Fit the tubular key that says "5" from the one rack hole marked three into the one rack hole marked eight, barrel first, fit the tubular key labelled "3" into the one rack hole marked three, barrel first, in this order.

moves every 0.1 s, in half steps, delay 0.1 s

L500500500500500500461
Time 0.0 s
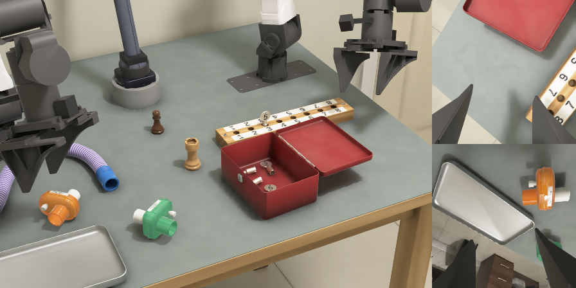C533 R432663471520593468529526592075 L568666546500588452429534562071

L492502501501508494500
L480502502500522482500
L459504504501542468500
L439502504503564452500
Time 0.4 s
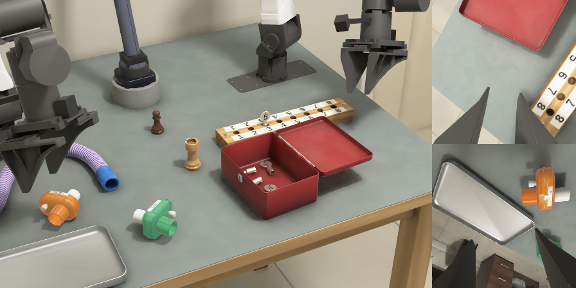C533 R432663471520593468529526592075 L564666546502588452443541572036

L425502505503578444500
L421502505506584438500
L419504510508586438500
L418504514512588439500
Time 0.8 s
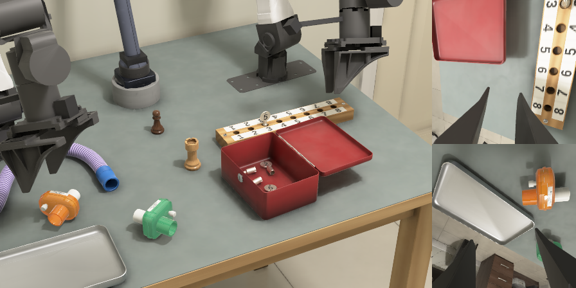C533 R432663471520593468529526592075 L552666546508587452492549587036

L418500512512588439500
L419496508512588437500
L419498508514588437500
L421502509518586439500
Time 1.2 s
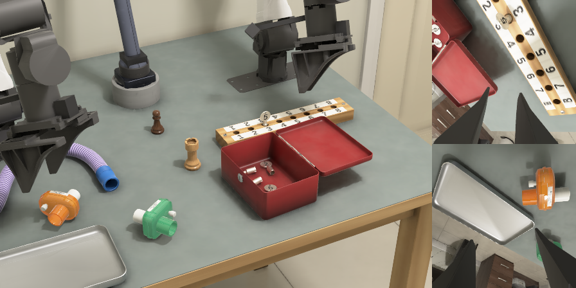C533 R432663471520593468529526592075 L537666547515587452552534578036

L425510505517578443500
L432518500515568451500
L446524497510552463500
L460520496506538474500
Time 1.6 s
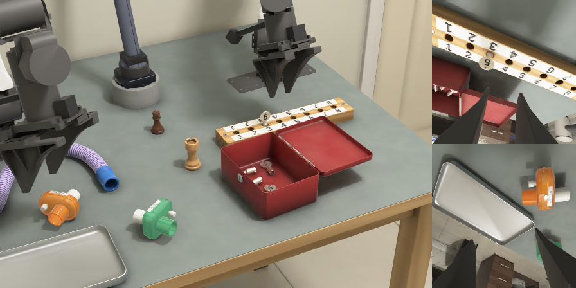C533 R432663471520593468529526592075 L524669547521586453587506550036

L476516496504524484500
L490514501503512490500
L498510502
hold
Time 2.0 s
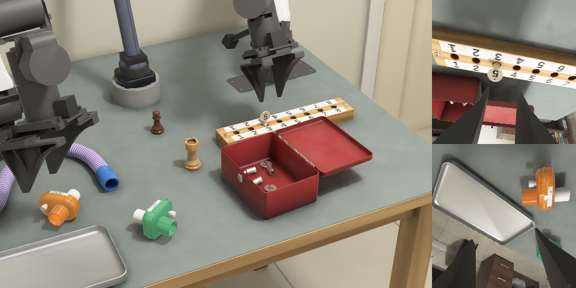C533 R432663471520593468529526592075 L522670547521585452590502544036

hold
L498510498
L495516491500500498500
L491524487500498500500
L488532483
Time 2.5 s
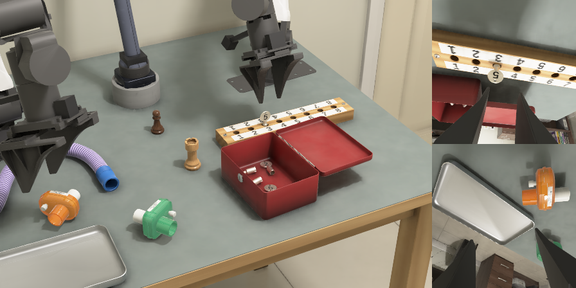C533 R432663471520593468529526592075 L521672546521585452590502544036

L489540485
L495546487502500498500
L499542492
L500532496502502500500
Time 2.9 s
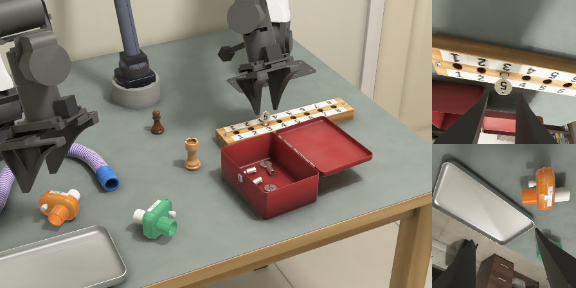C533 R432663471520593468529526592075 L520678544521585452590502544036

L500522498
hold
hold
L502508504502500500495
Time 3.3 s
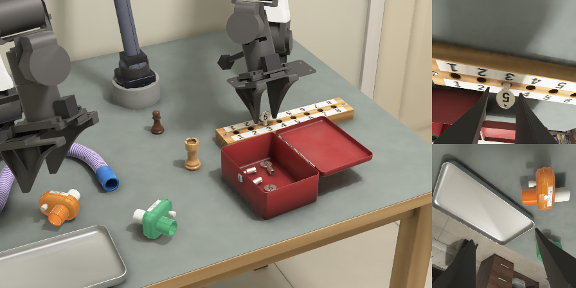C533 R432663471520593468529526592075 L520680543521585452590502543036

hold
hold
L500506502502500500495
hold
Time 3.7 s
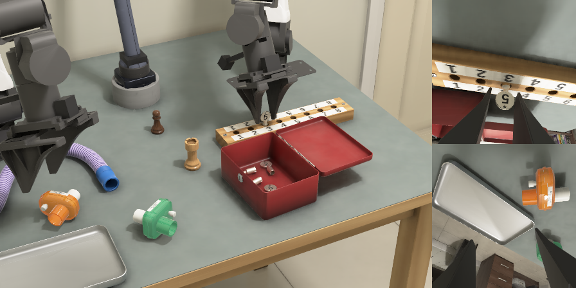C533 R432663471520593468529526592075 L520680543521585452590502543026

L502506502502500500495
hold
L500506502500500500495
hold
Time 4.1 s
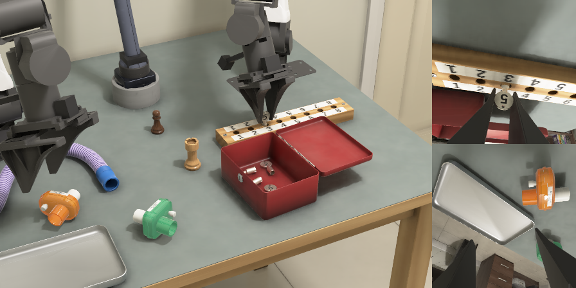C533 R432663471520593468529526592075 L520680543521585452590502543021

L502506502502500500495
hold
L500498500500500500500
L500484498498500500500
L500472498
L500460498
L510452503498498502500
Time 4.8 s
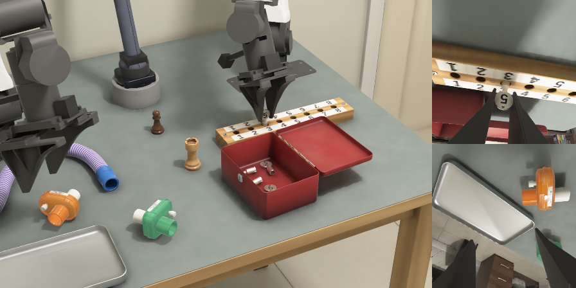C533 R432663471520593468529526592075 L520677543521585452590502543021

L523450508498494502500
L544456522500488500500
L569468537504480498500
L592478547504472498500
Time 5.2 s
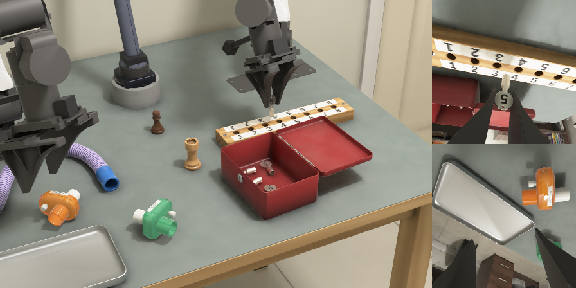C533 R432663471520593468529526592075 L527672547524586455587501549021

L608484546502466500500
L614492545498462500500
L614500549498462498500
L598508546498468498500
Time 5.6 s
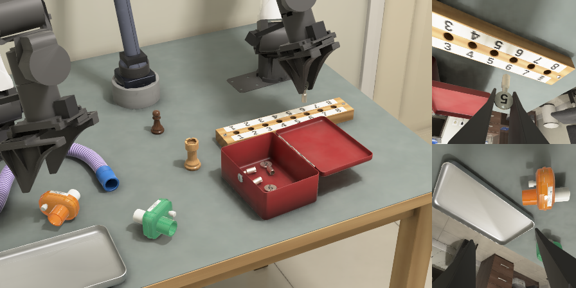C533 R432663471520593468529526592075 L546669554535585461574501567021

L581516538498476498500
L556520525
L537522518498492500500
L519516508
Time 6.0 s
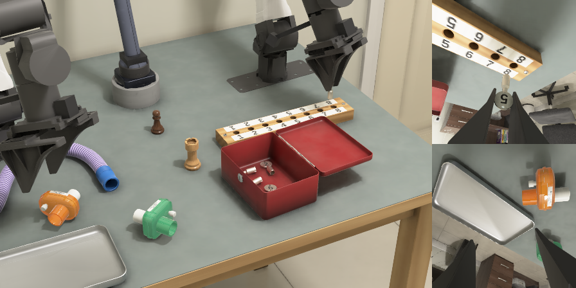C533 R432663471520593468529526592075 L558672559539585465567500574021

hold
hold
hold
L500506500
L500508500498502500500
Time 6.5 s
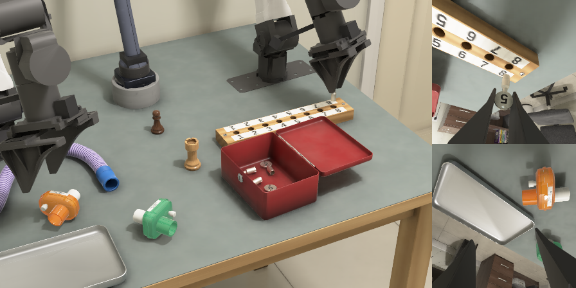C533 R432663471520593468529526592075 L559673560540585465566500575021

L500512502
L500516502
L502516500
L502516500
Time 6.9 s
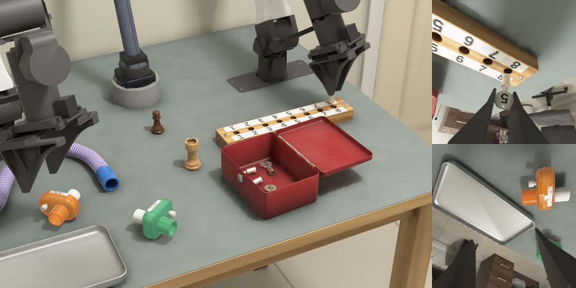C533 R432663471520593468529526592075 L558675560539585464567500575021

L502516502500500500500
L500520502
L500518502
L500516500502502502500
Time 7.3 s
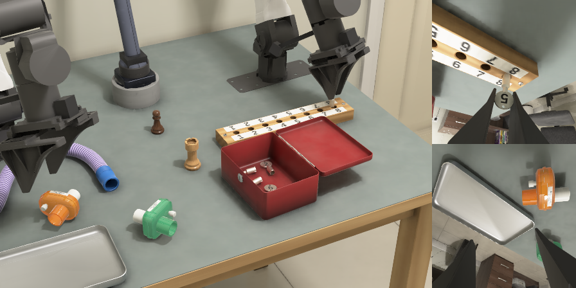C533 R432663471520593468529526592075 L559677560540584464567501575021

hold
L498516504504500502500
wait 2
L498512504502500502500
L498508502502502502500
L498510502
L498514502
L498518502
L498520502
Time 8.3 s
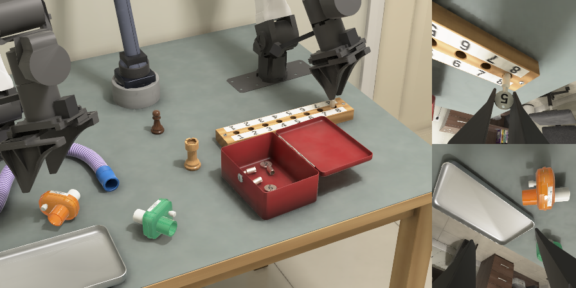C533 R432663471520593468529526592075 L559677560540584463567501574021

L498522502
hold
hold
hold
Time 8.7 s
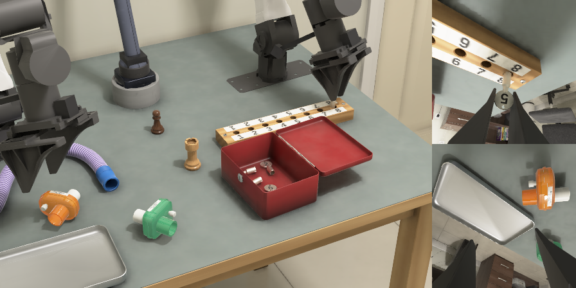C533 R432663471520593468529526592075 L559677559541583462567501574021

L493512507504500502500
L493504507500500500500
L497498506494500495500
L500492504487498489500
L500490504481498484500
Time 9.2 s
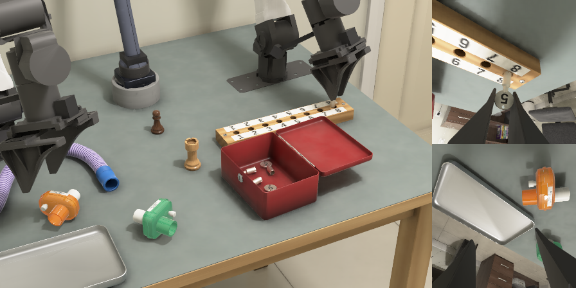C533 R432663471520593468529526592075 L559676560544580459567501574021

L500492502477498484500
L500494502479498486500
L500498502485500489500
L500498500491500493500
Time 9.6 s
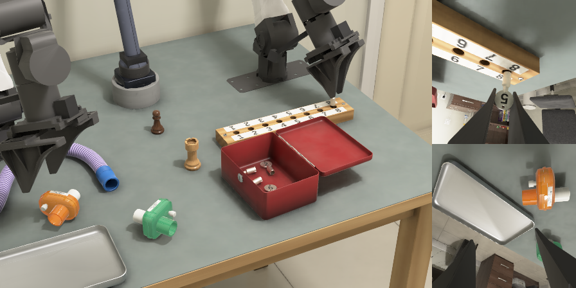C533 R432663471520593468529526592075 L559675561549572452567504574021

hold
L502500496
hold
hold
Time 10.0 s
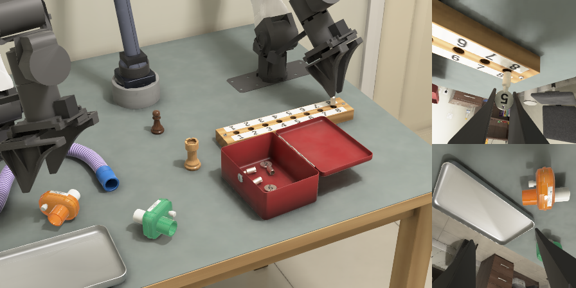C533 R432663471520593468529526592075 L559674561550571451567504574021

L502506500
L502508500502498500500
L502508498
L502508496
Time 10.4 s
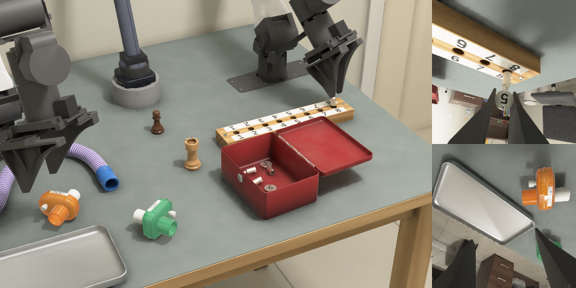C533 R432663471520593468529526592075 L559675561550572452567504574021

L503506494
L503508494
L502510496
L502510498
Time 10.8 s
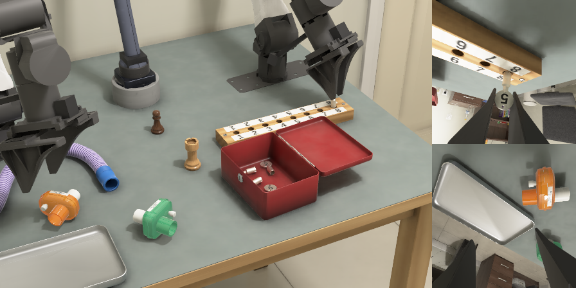C533 R432663471520593468529526592075 L559676560550572452567504574021

hold
L502506500
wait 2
L502508500
L502512500
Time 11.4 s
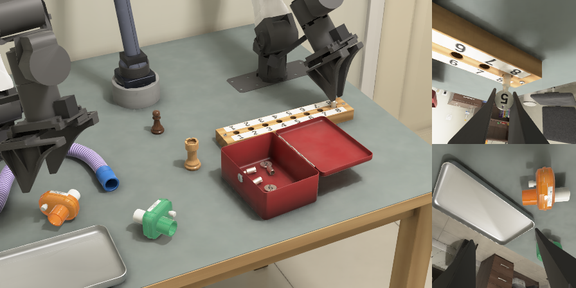C533 R432663471520593468529526592075 L559676560550572452567504574021

L500518500
L500522500502498500500
L502520500
L500516500
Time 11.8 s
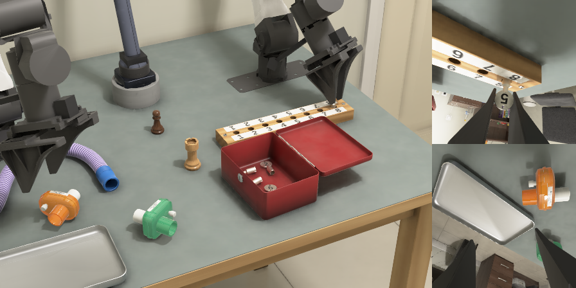C533 R432663471520593468529526592075 L559679560550572452566504575021

L500512500
hold
hold
L500512502500500500512
hold
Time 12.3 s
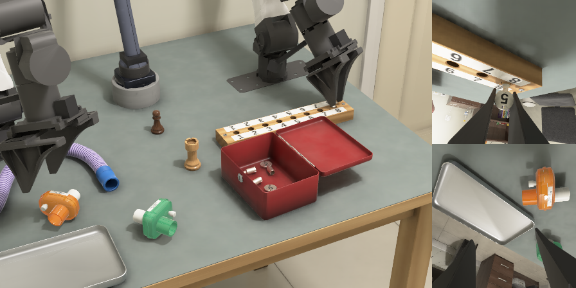C533 R432663471520593468529526592075 L559679560550572452566504575022

hold
hold
L500494498
L500476498
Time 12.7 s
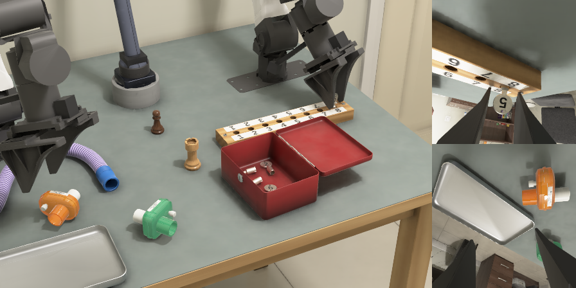C533 R432663471520593468529526592075 L559680560550572452566503575033

L497454490
L490434477502502500500
L480430454506504503500
L464440430511508507500
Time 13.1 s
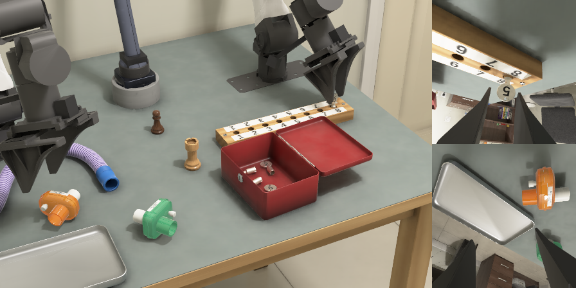C533 R432663471520593468529526592075 L558672557549573453567503574033

L452456411517512510496
L445474398519514512500
L442490390519516512500
L440502388519518514500
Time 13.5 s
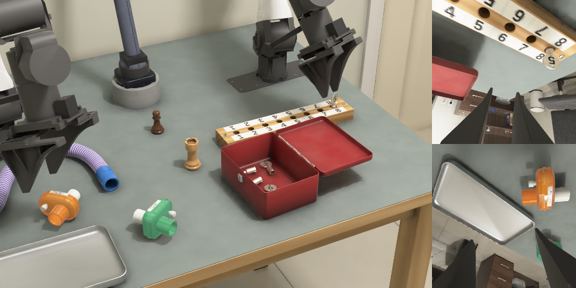C533 R432663471520593468529526592075 L549667540540580456573502569029

L438508388521518516500
L438510388521518516500
L438510388521520514500
L436510387521522514500
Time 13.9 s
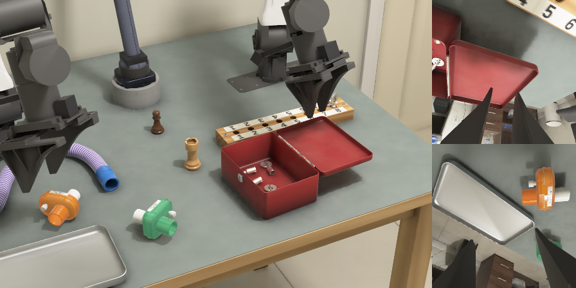C533 R432663471520593468529526592075 L539668519528587461580501560029

L438512394519520514500
L443518402517518512500
L450528415513514509500
L459538428507512507500
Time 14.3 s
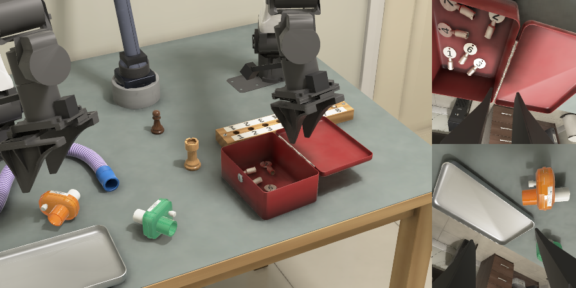C533 R432663471520593468529526592075 L531669503519592465585502553029

L469542445
L477536464504506504500
L484524474
L490512483
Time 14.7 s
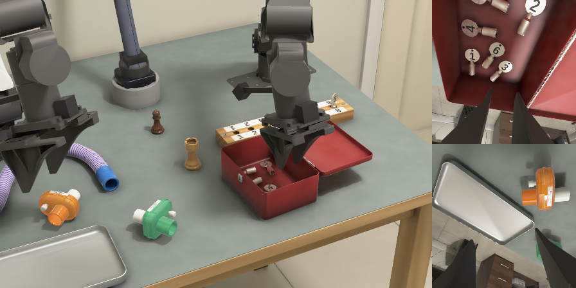C533 R432663471520593468529526592075 L527675495515593467587503550029

hold
hold
L496520496502502502500
L500536500
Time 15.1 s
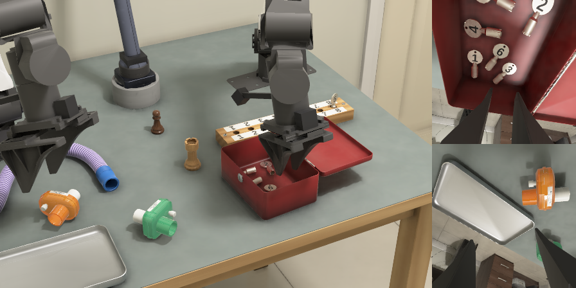C533 R432663471520593468529526592075 L526677494515593467587504549029

L504554500504502500500
L506568505
L506568505
L505562507504502502500
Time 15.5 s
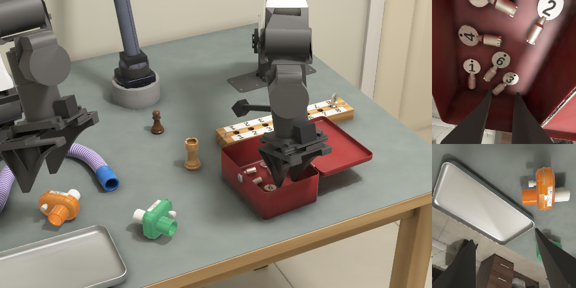C533 R432663471520593468529526592075 L527684494515593468587503549029

L505548507
L505538507
L504530504
L506530505502500500495
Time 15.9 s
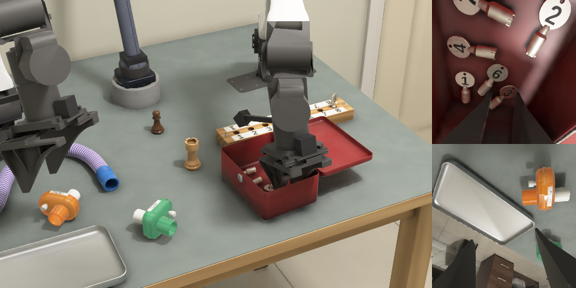C533 R432663471520593468529526592075 L527687494513594467588504548028

hold
L504530504504500498495
hold
L504530504504500500495
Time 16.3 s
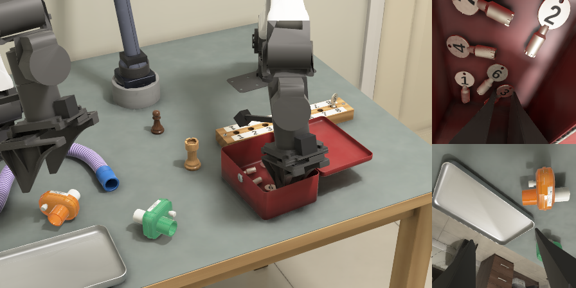C533 R432663471520593468529526592075 L527687494514593467588504548019

hold
L505534511508500499495
hold
L507534513508500499497
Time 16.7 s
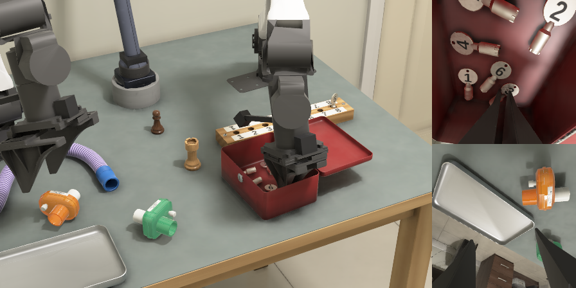C533 R432663471520593468529526592075 L527687493513593465588506548009

hold
L507534515510498497497
hold
L503522512508498499500
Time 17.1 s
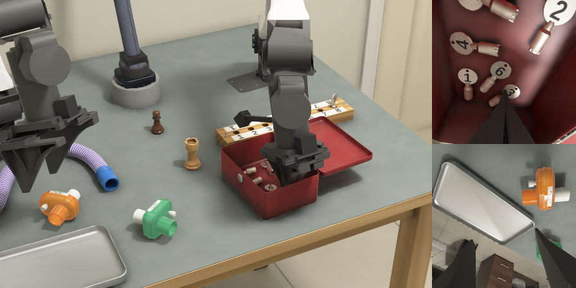C533 R432663471520593468529526592075 L527687493513593465588506548000

L501502510506500499500
L497480508504498498500
L495454506
L492424503500500498500
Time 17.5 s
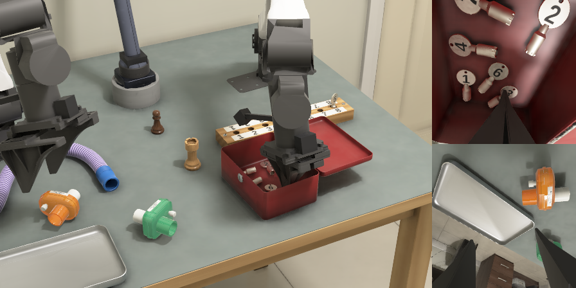C533 R432663471520593468529526592075 L526684495514594468588504548000

L487400509496508500500
L485400535496516500500
L485420569496524500500
L487448597496532500500
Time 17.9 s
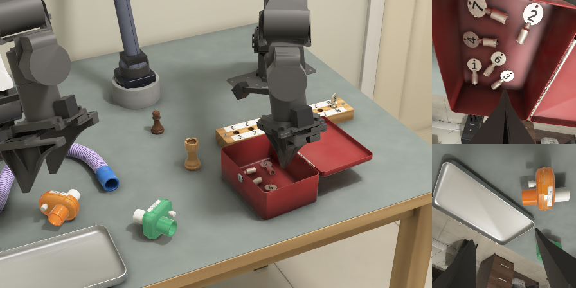C533 R432663471520593468529526592075 L524670502511593466592504540000

L486478621500538498500
L486496629500540498500
L487506633500542498500
L489510634498542498500
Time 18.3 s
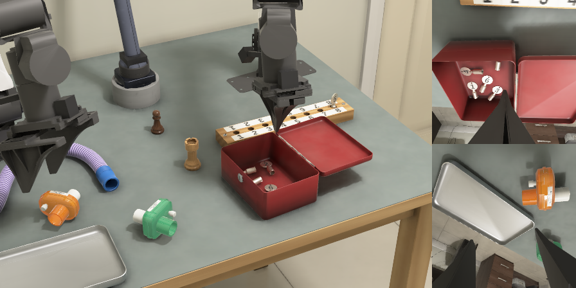C533 R432663471520593468529526592075 L522669524504594465598502518000

L492514628496540498500
L492526608496536498500
L491544577496530500500
L491550547498520500500
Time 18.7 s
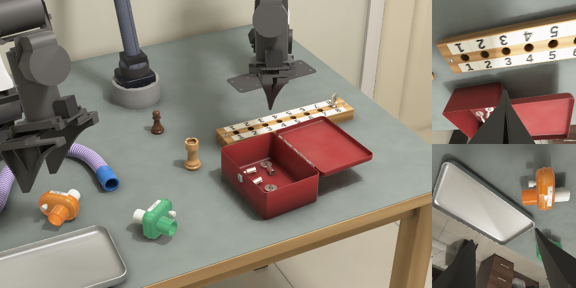C533 R432663471520593468529526592075 L521674541499593464600501499000

L494544524500512500500
L495528510
L496514504500504502500
hold
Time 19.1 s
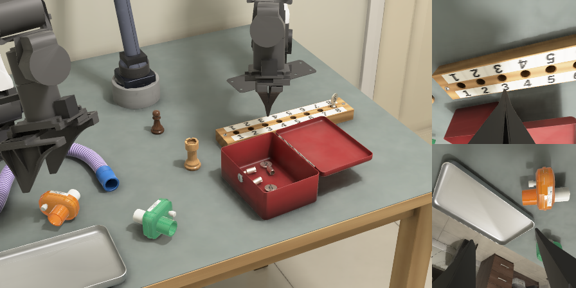C533 R432663471520593468529526592075 L521678543498593464600501496000

hold
L498504502
L501496494500498500529
L502482480502492498500
L506462456502482498500
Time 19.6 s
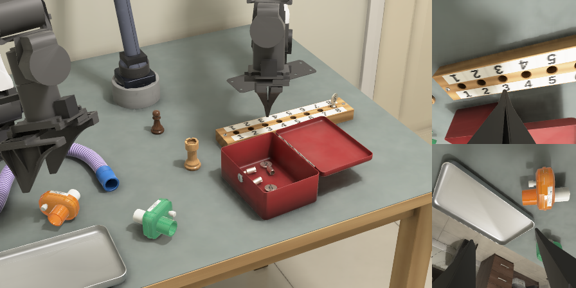C533 R432663471520593468529526592075 L521678543498593464600500497019

L509442425500474500500
L514444399498466500500
L517466385498458500500
L520490377500454500500
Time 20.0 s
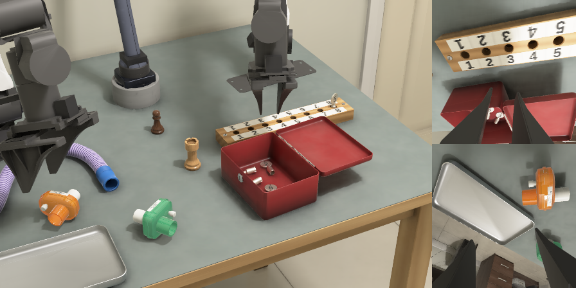C533 R432663471520593468529526592075 L523669527505593464599501515029

L520500371500452500500
L520508371500454500500
L520518379498458498500
L518532397498466498500
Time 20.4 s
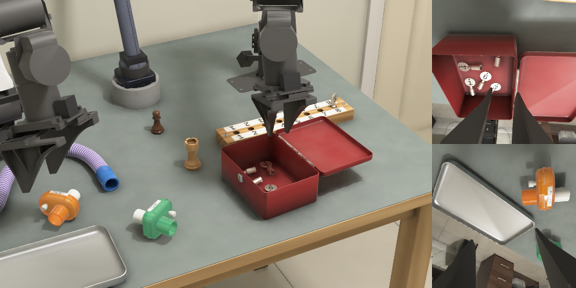C533 R432663471520593468529526592075 L525669508512593465593502537029

L516548419498476500500
L515558449
L516566477502494498500
L515558489502498498500
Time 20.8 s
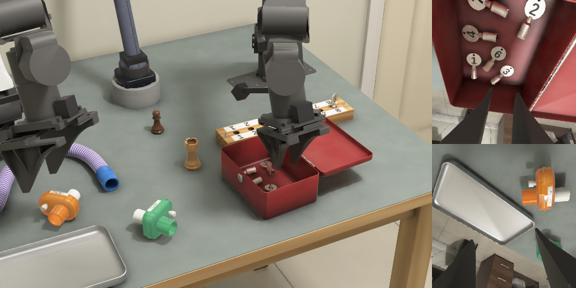C533 R432663471520593468529526592075 L527678495517592466588502548029

L510548497
L508538503
L506528505
L506522505
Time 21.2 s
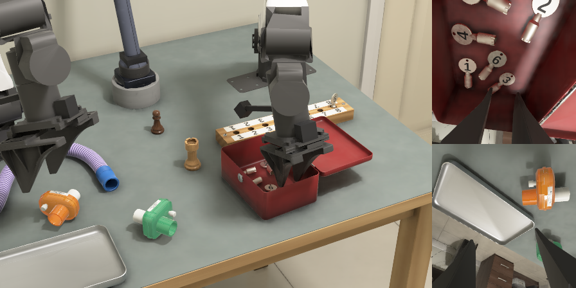C533 R432663471520593468529526592075 L528682494517592465588502548029

hold
hold
L506510501498500500500
L506506497494500499500
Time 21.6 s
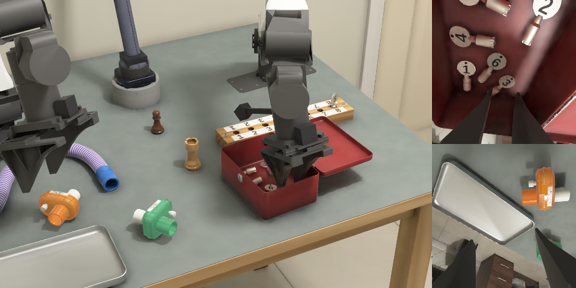C533 R432663471520593468529526592075 L528683494517592465588503548029

L508508499492500499500
L508512499492500501500
L508520501494500501500
L504526500498500500500
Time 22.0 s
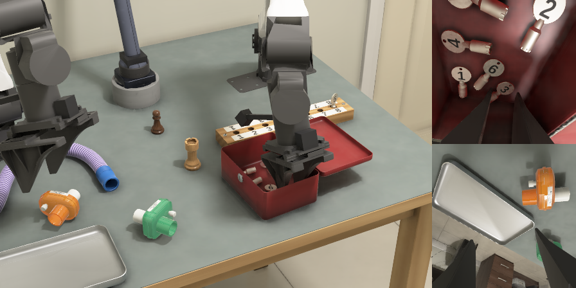C533 R432663471520593468529526592075 L528687494516591462588504548029

L507526507
L507528509
L507530509
hold
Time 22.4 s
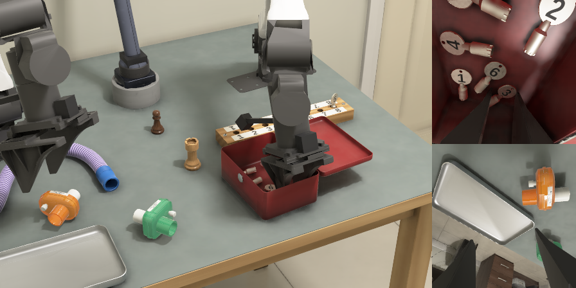C533 R432663471520593468529526592075 L528687493516591461588505548029

hold
L509528509504500498495
hold
L507530509504500498495
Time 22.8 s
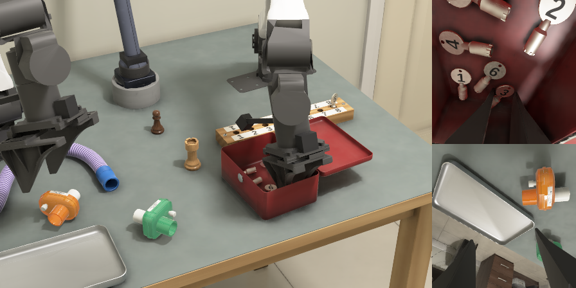C533 R432663471520593468529526592075 L529687493516591461588505548021

hold
L505528509504500500495
hold
L505530509504500500495
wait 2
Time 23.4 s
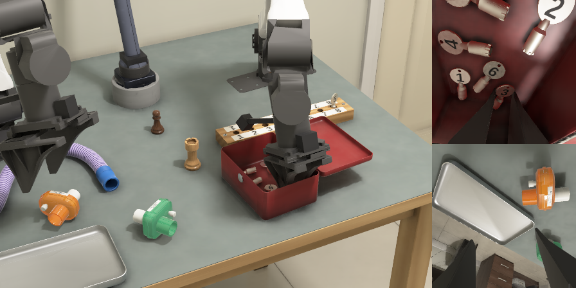C533 R432663471520593468529526592075 L529687493516590460588505548020

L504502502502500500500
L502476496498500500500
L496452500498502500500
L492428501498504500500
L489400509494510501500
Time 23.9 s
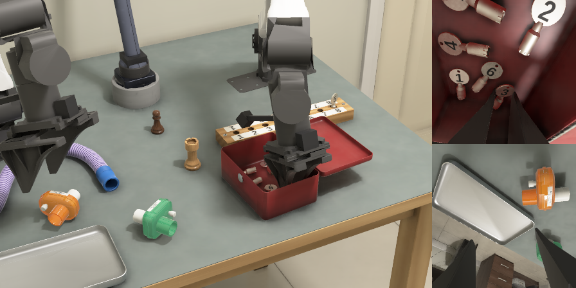C533 R432663471520593468529526592075 L528683495516592463588503547020

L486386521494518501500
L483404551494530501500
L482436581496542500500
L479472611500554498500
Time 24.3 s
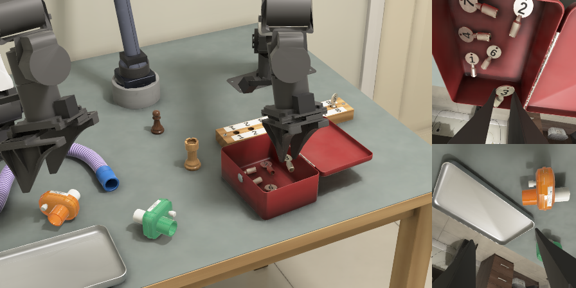C533 R432663471520593468529526592075 L526669502510590458594505534020

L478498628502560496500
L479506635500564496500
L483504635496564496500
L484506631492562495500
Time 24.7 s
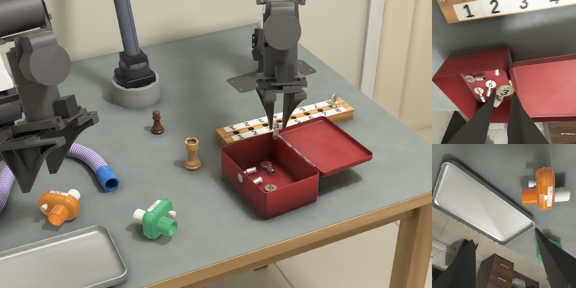C533 R432663471520593468529526592075 L523668527496591458600502495020

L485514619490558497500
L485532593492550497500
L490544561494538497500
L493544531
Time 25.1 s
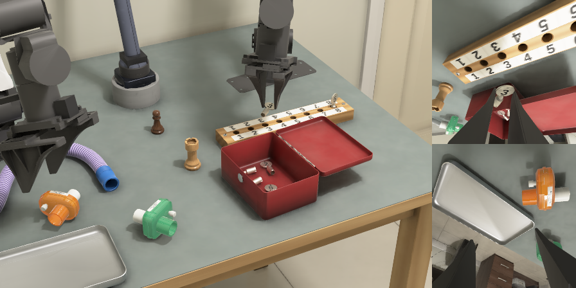C533 R432663471520593468529526592075 L521673542487590458595499470020

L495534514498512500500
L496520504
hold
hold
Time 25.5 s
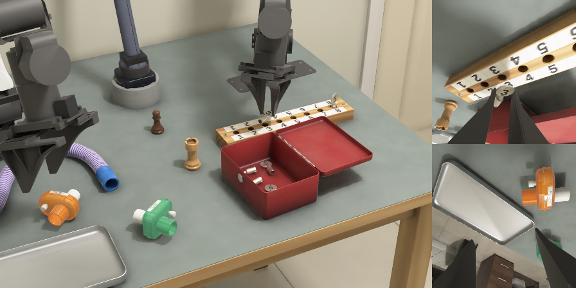C533 R432663471520593468529526592075 L521677543486590458594499466020

hold
L496506500491500505500
L496510498483496506500
L498516500479496508500
L498520500481496508500
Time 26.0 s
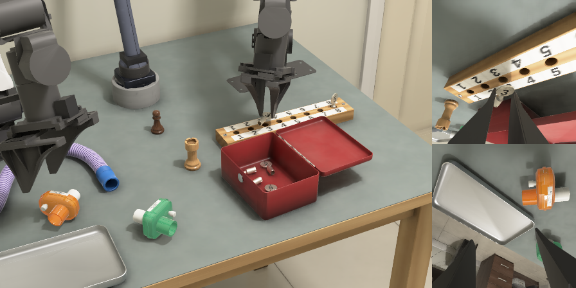C533 R432663471520593468529526592075 L521679543485586451595498468020

L498522500489498507500
L498522500498498504513
hold
hold
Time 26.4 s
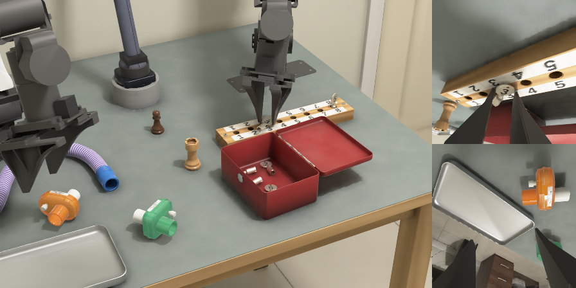C533 R432663471520593468529526592075 L521681543484584448595499469033

L500508502
L500506502500500502500
L500490500498504502500
L500474500492510503500
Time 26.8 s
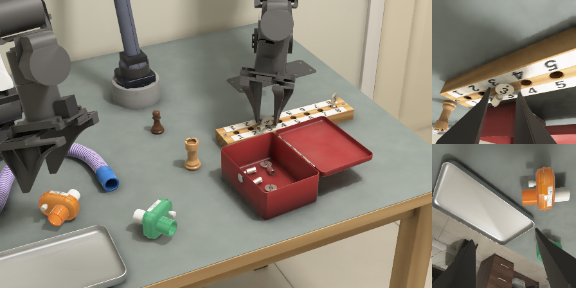C533 R432663471520593468529526592075 L521681543483584448595499468033

L502468504483522508500
L503466506473532513500
L507474509462540516500
L507484509456542516500
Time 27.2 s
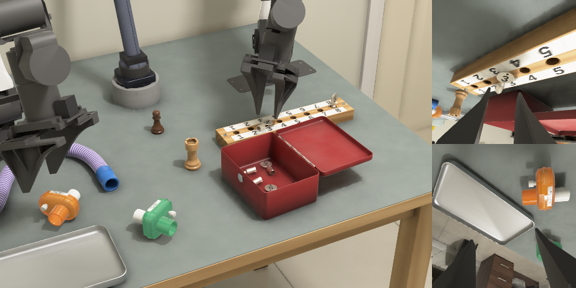C533 R432663471520593468529526592075 L522676544470575441589499454033

L505494507460536514500
L500500502469526511500
L500502500481514506500
hold
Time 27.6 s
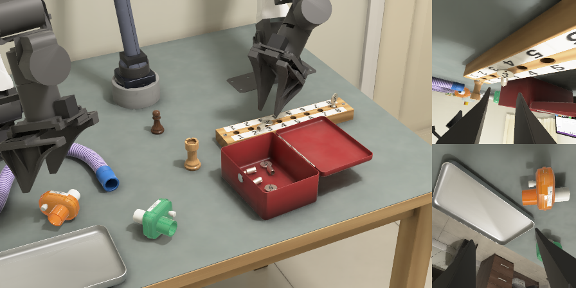C533 R432663471520593468529526592075 L522675545454561435580495440033

hold
L500500498
L498502498
L498510502500500500500
L497518506502500500500
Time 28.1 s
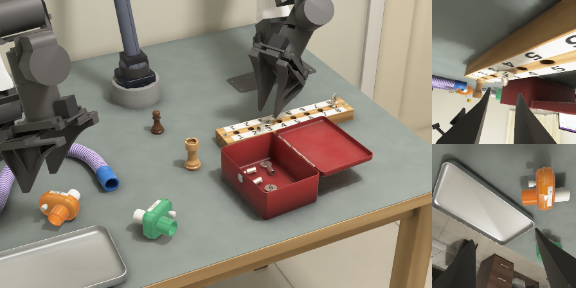C533 R432663471520593468529526592075 L522676545454560435579495439033

L497526506504498500500
L500530504
L500530500
L500528500
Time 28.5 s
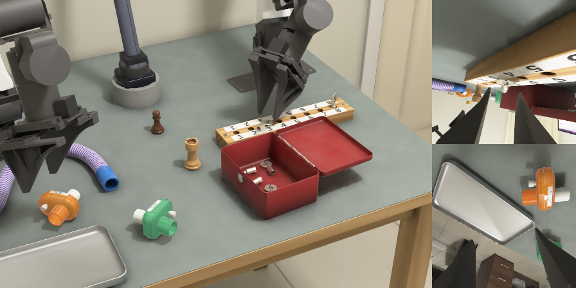C533 R432663471520593468529526592075 L522679546454560435580496440033

L500522500
L502518500500498500495
hold
L502516502502500498495
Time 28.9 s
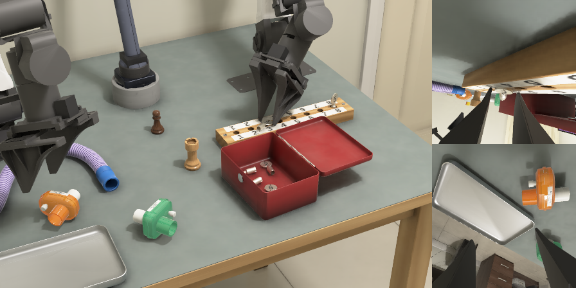C533 R432663471520593468529526592075 L522680545454560434580496440028

hold
L502516504504498498495
hold
L504516504504498498495
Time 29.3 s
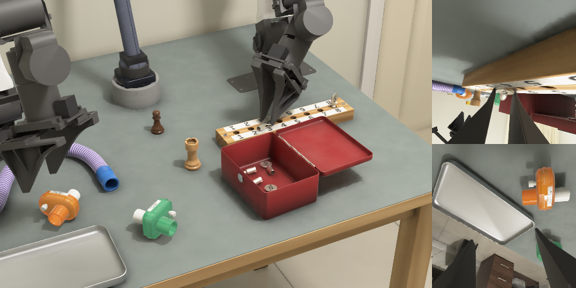C533 R432663471520593468529526592075 L522680545454559434580496440021

hold
L504514504504500498495
L504502504502500496500
L502490502501500494500
L504476502498504482500
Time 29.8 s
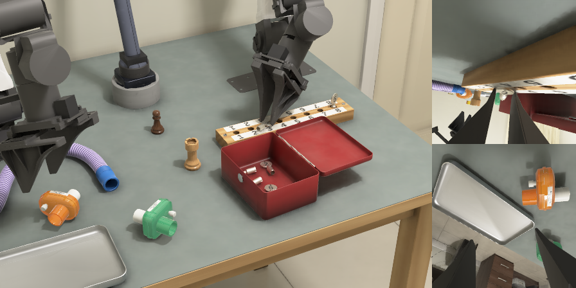C533 R432663471520593468529526592075 L522680545454560434580495440021

L502464500493510467500
L500458496487518447500
L498460496487526430500
L498470498490532419500
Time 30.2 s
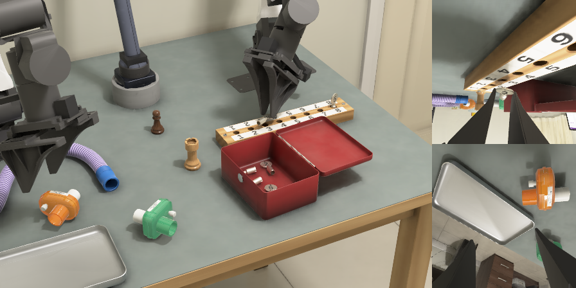C533 R432663471520593468529526592075 L522676545465568436570473433021

L498478500494534415500
L496482500494538415500
L494484497498540415500
L492484497502542416500
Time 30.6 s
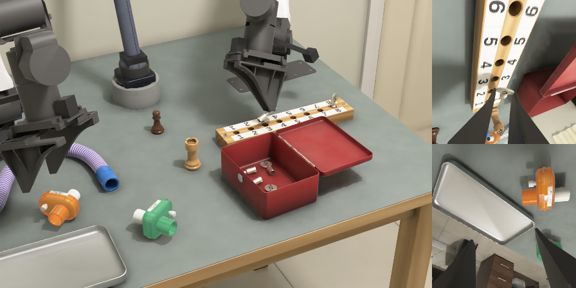C533 R432663471520593468529526592075 L521674546492580440528444422021

L490482497506542414500
L490482497508542416500
L490482497512542417500
L490484497516542417500
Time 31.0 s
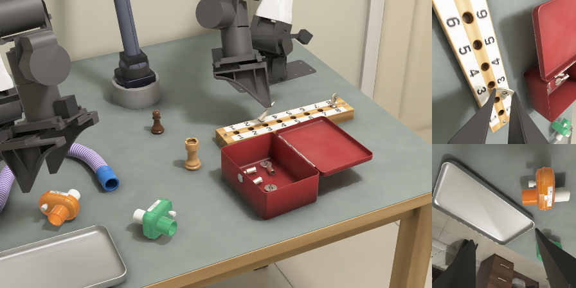C533 R432663471520593468529526592075 L520673546515582444486446417021

L490484495520542418500
L488490495524540420500
L488496495525538424500
L490502495522532436500
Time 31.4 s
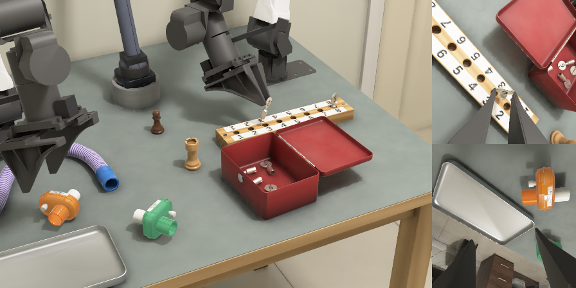C533 R432663471520593468529526592075 L518672546539577450447475419021

L492504495517524451500
L495500493509514471500
hold
hold
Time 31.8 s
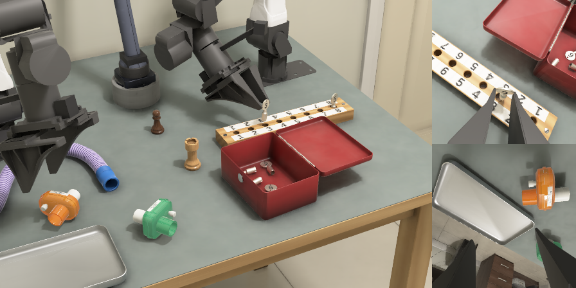C533 R432663471520593468529526592075 L518674546550572452436493423021

hold
L496498498503504492500
L496500500505504490500
L498502498507502489500
L498502496505502490500
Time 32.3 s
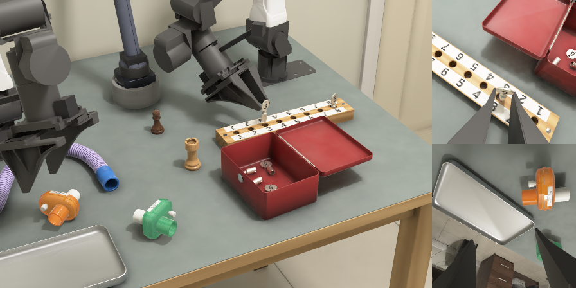C533 R432663471520593468529526592075 L518675547552572454435498424021

hold
hold
hold
L498500498
L500504498
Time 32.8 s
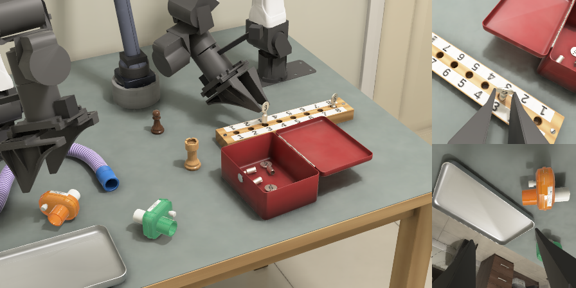C533 R432663471520593468529526592075 L518675547553572455435500424021

L502506500
L504510500
L506514503
L506514501
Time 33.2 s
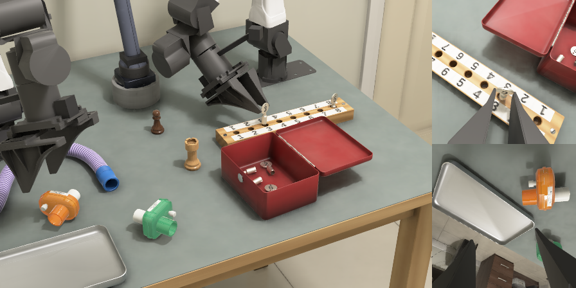C533 R432663471520593468529526592075 L518676547553572455435499424021

L504512500
L502510498
hold
hold
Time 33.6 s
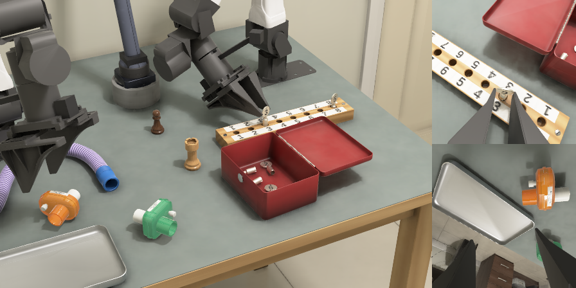C533 R432663471520593468529526592075 L518678547553572455435500424021

hold
L502506500
L502510500
L502514500
L502516502500500500500
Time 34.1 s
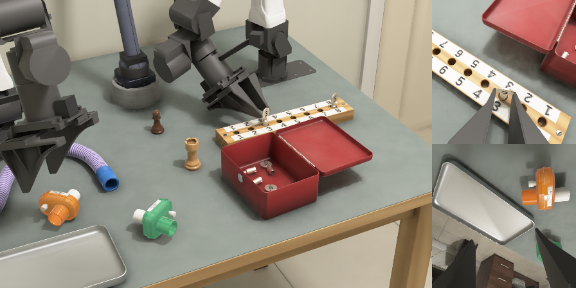C533 R432663471520593468529526592075 L518679547553572455435500424021

L502514502
L500512502
hold
L502508502500500498500
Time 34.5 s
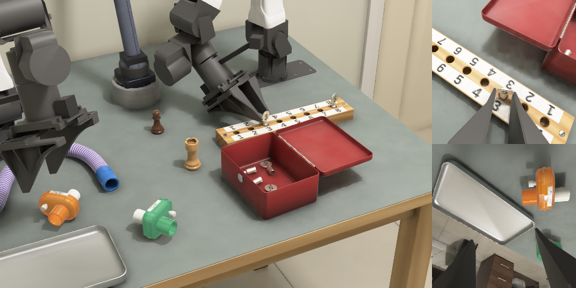C533 R432663471520593468529526592075 L518681547553572454435499424021

hold
hold
L500508502500500500512
hold
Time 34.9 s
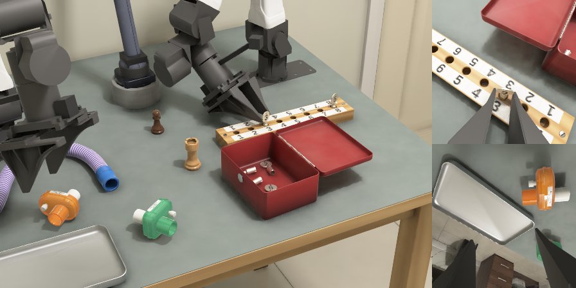C533 R432663471520593468529526592075 L518681547553571454435499424021

hold
L502506504
L502504504
L500490502
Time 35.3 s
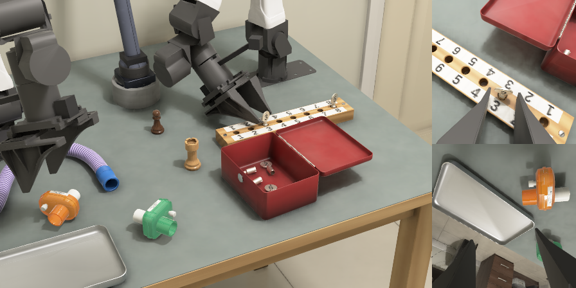C533 R432663471520593468529526592075 L518681547553571454435499424033

L498474500500500502500
L498452500503500506500
L496432502507500511517
L497414510512500517500
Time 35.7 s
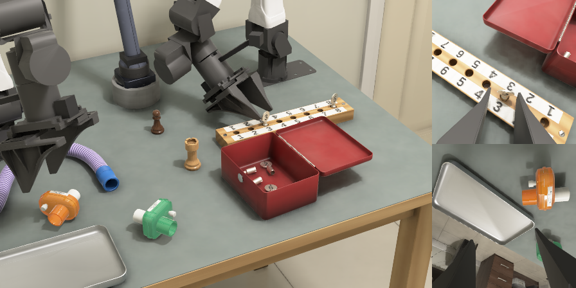C533 R432663471520593468529526592075 L518676547553572455435500424033

L502406518518498522500
L504416522518498522500
L506434521516500518500
L505460515511500511500
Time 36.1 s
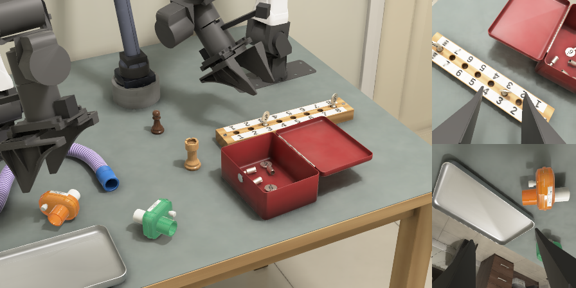C533 R432663471520593468529526592075 L518662549544581461435499424050

hold
hold
hold
hold
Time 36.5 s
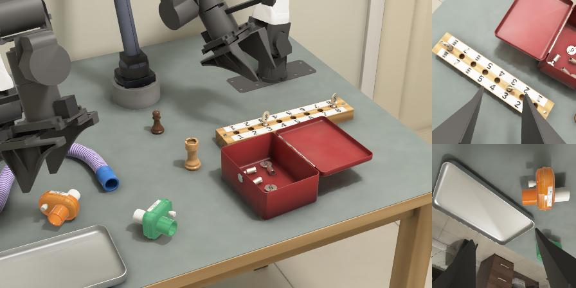C533 R432663471520593468529526592075 L519659551542583464435500424050

hold
hold
hold
hold
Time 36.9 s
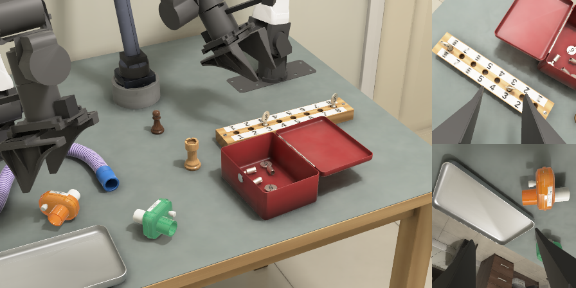C533 R432663471520593468529526592075 L519659551542583464435500424050

hold
hold
hold
hold
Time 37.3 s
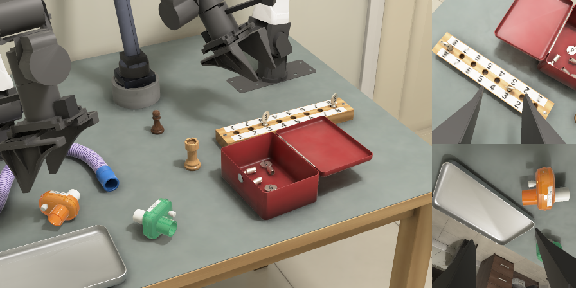C533 R432663471520593468529526592075 L519659551542583464435500424050

done
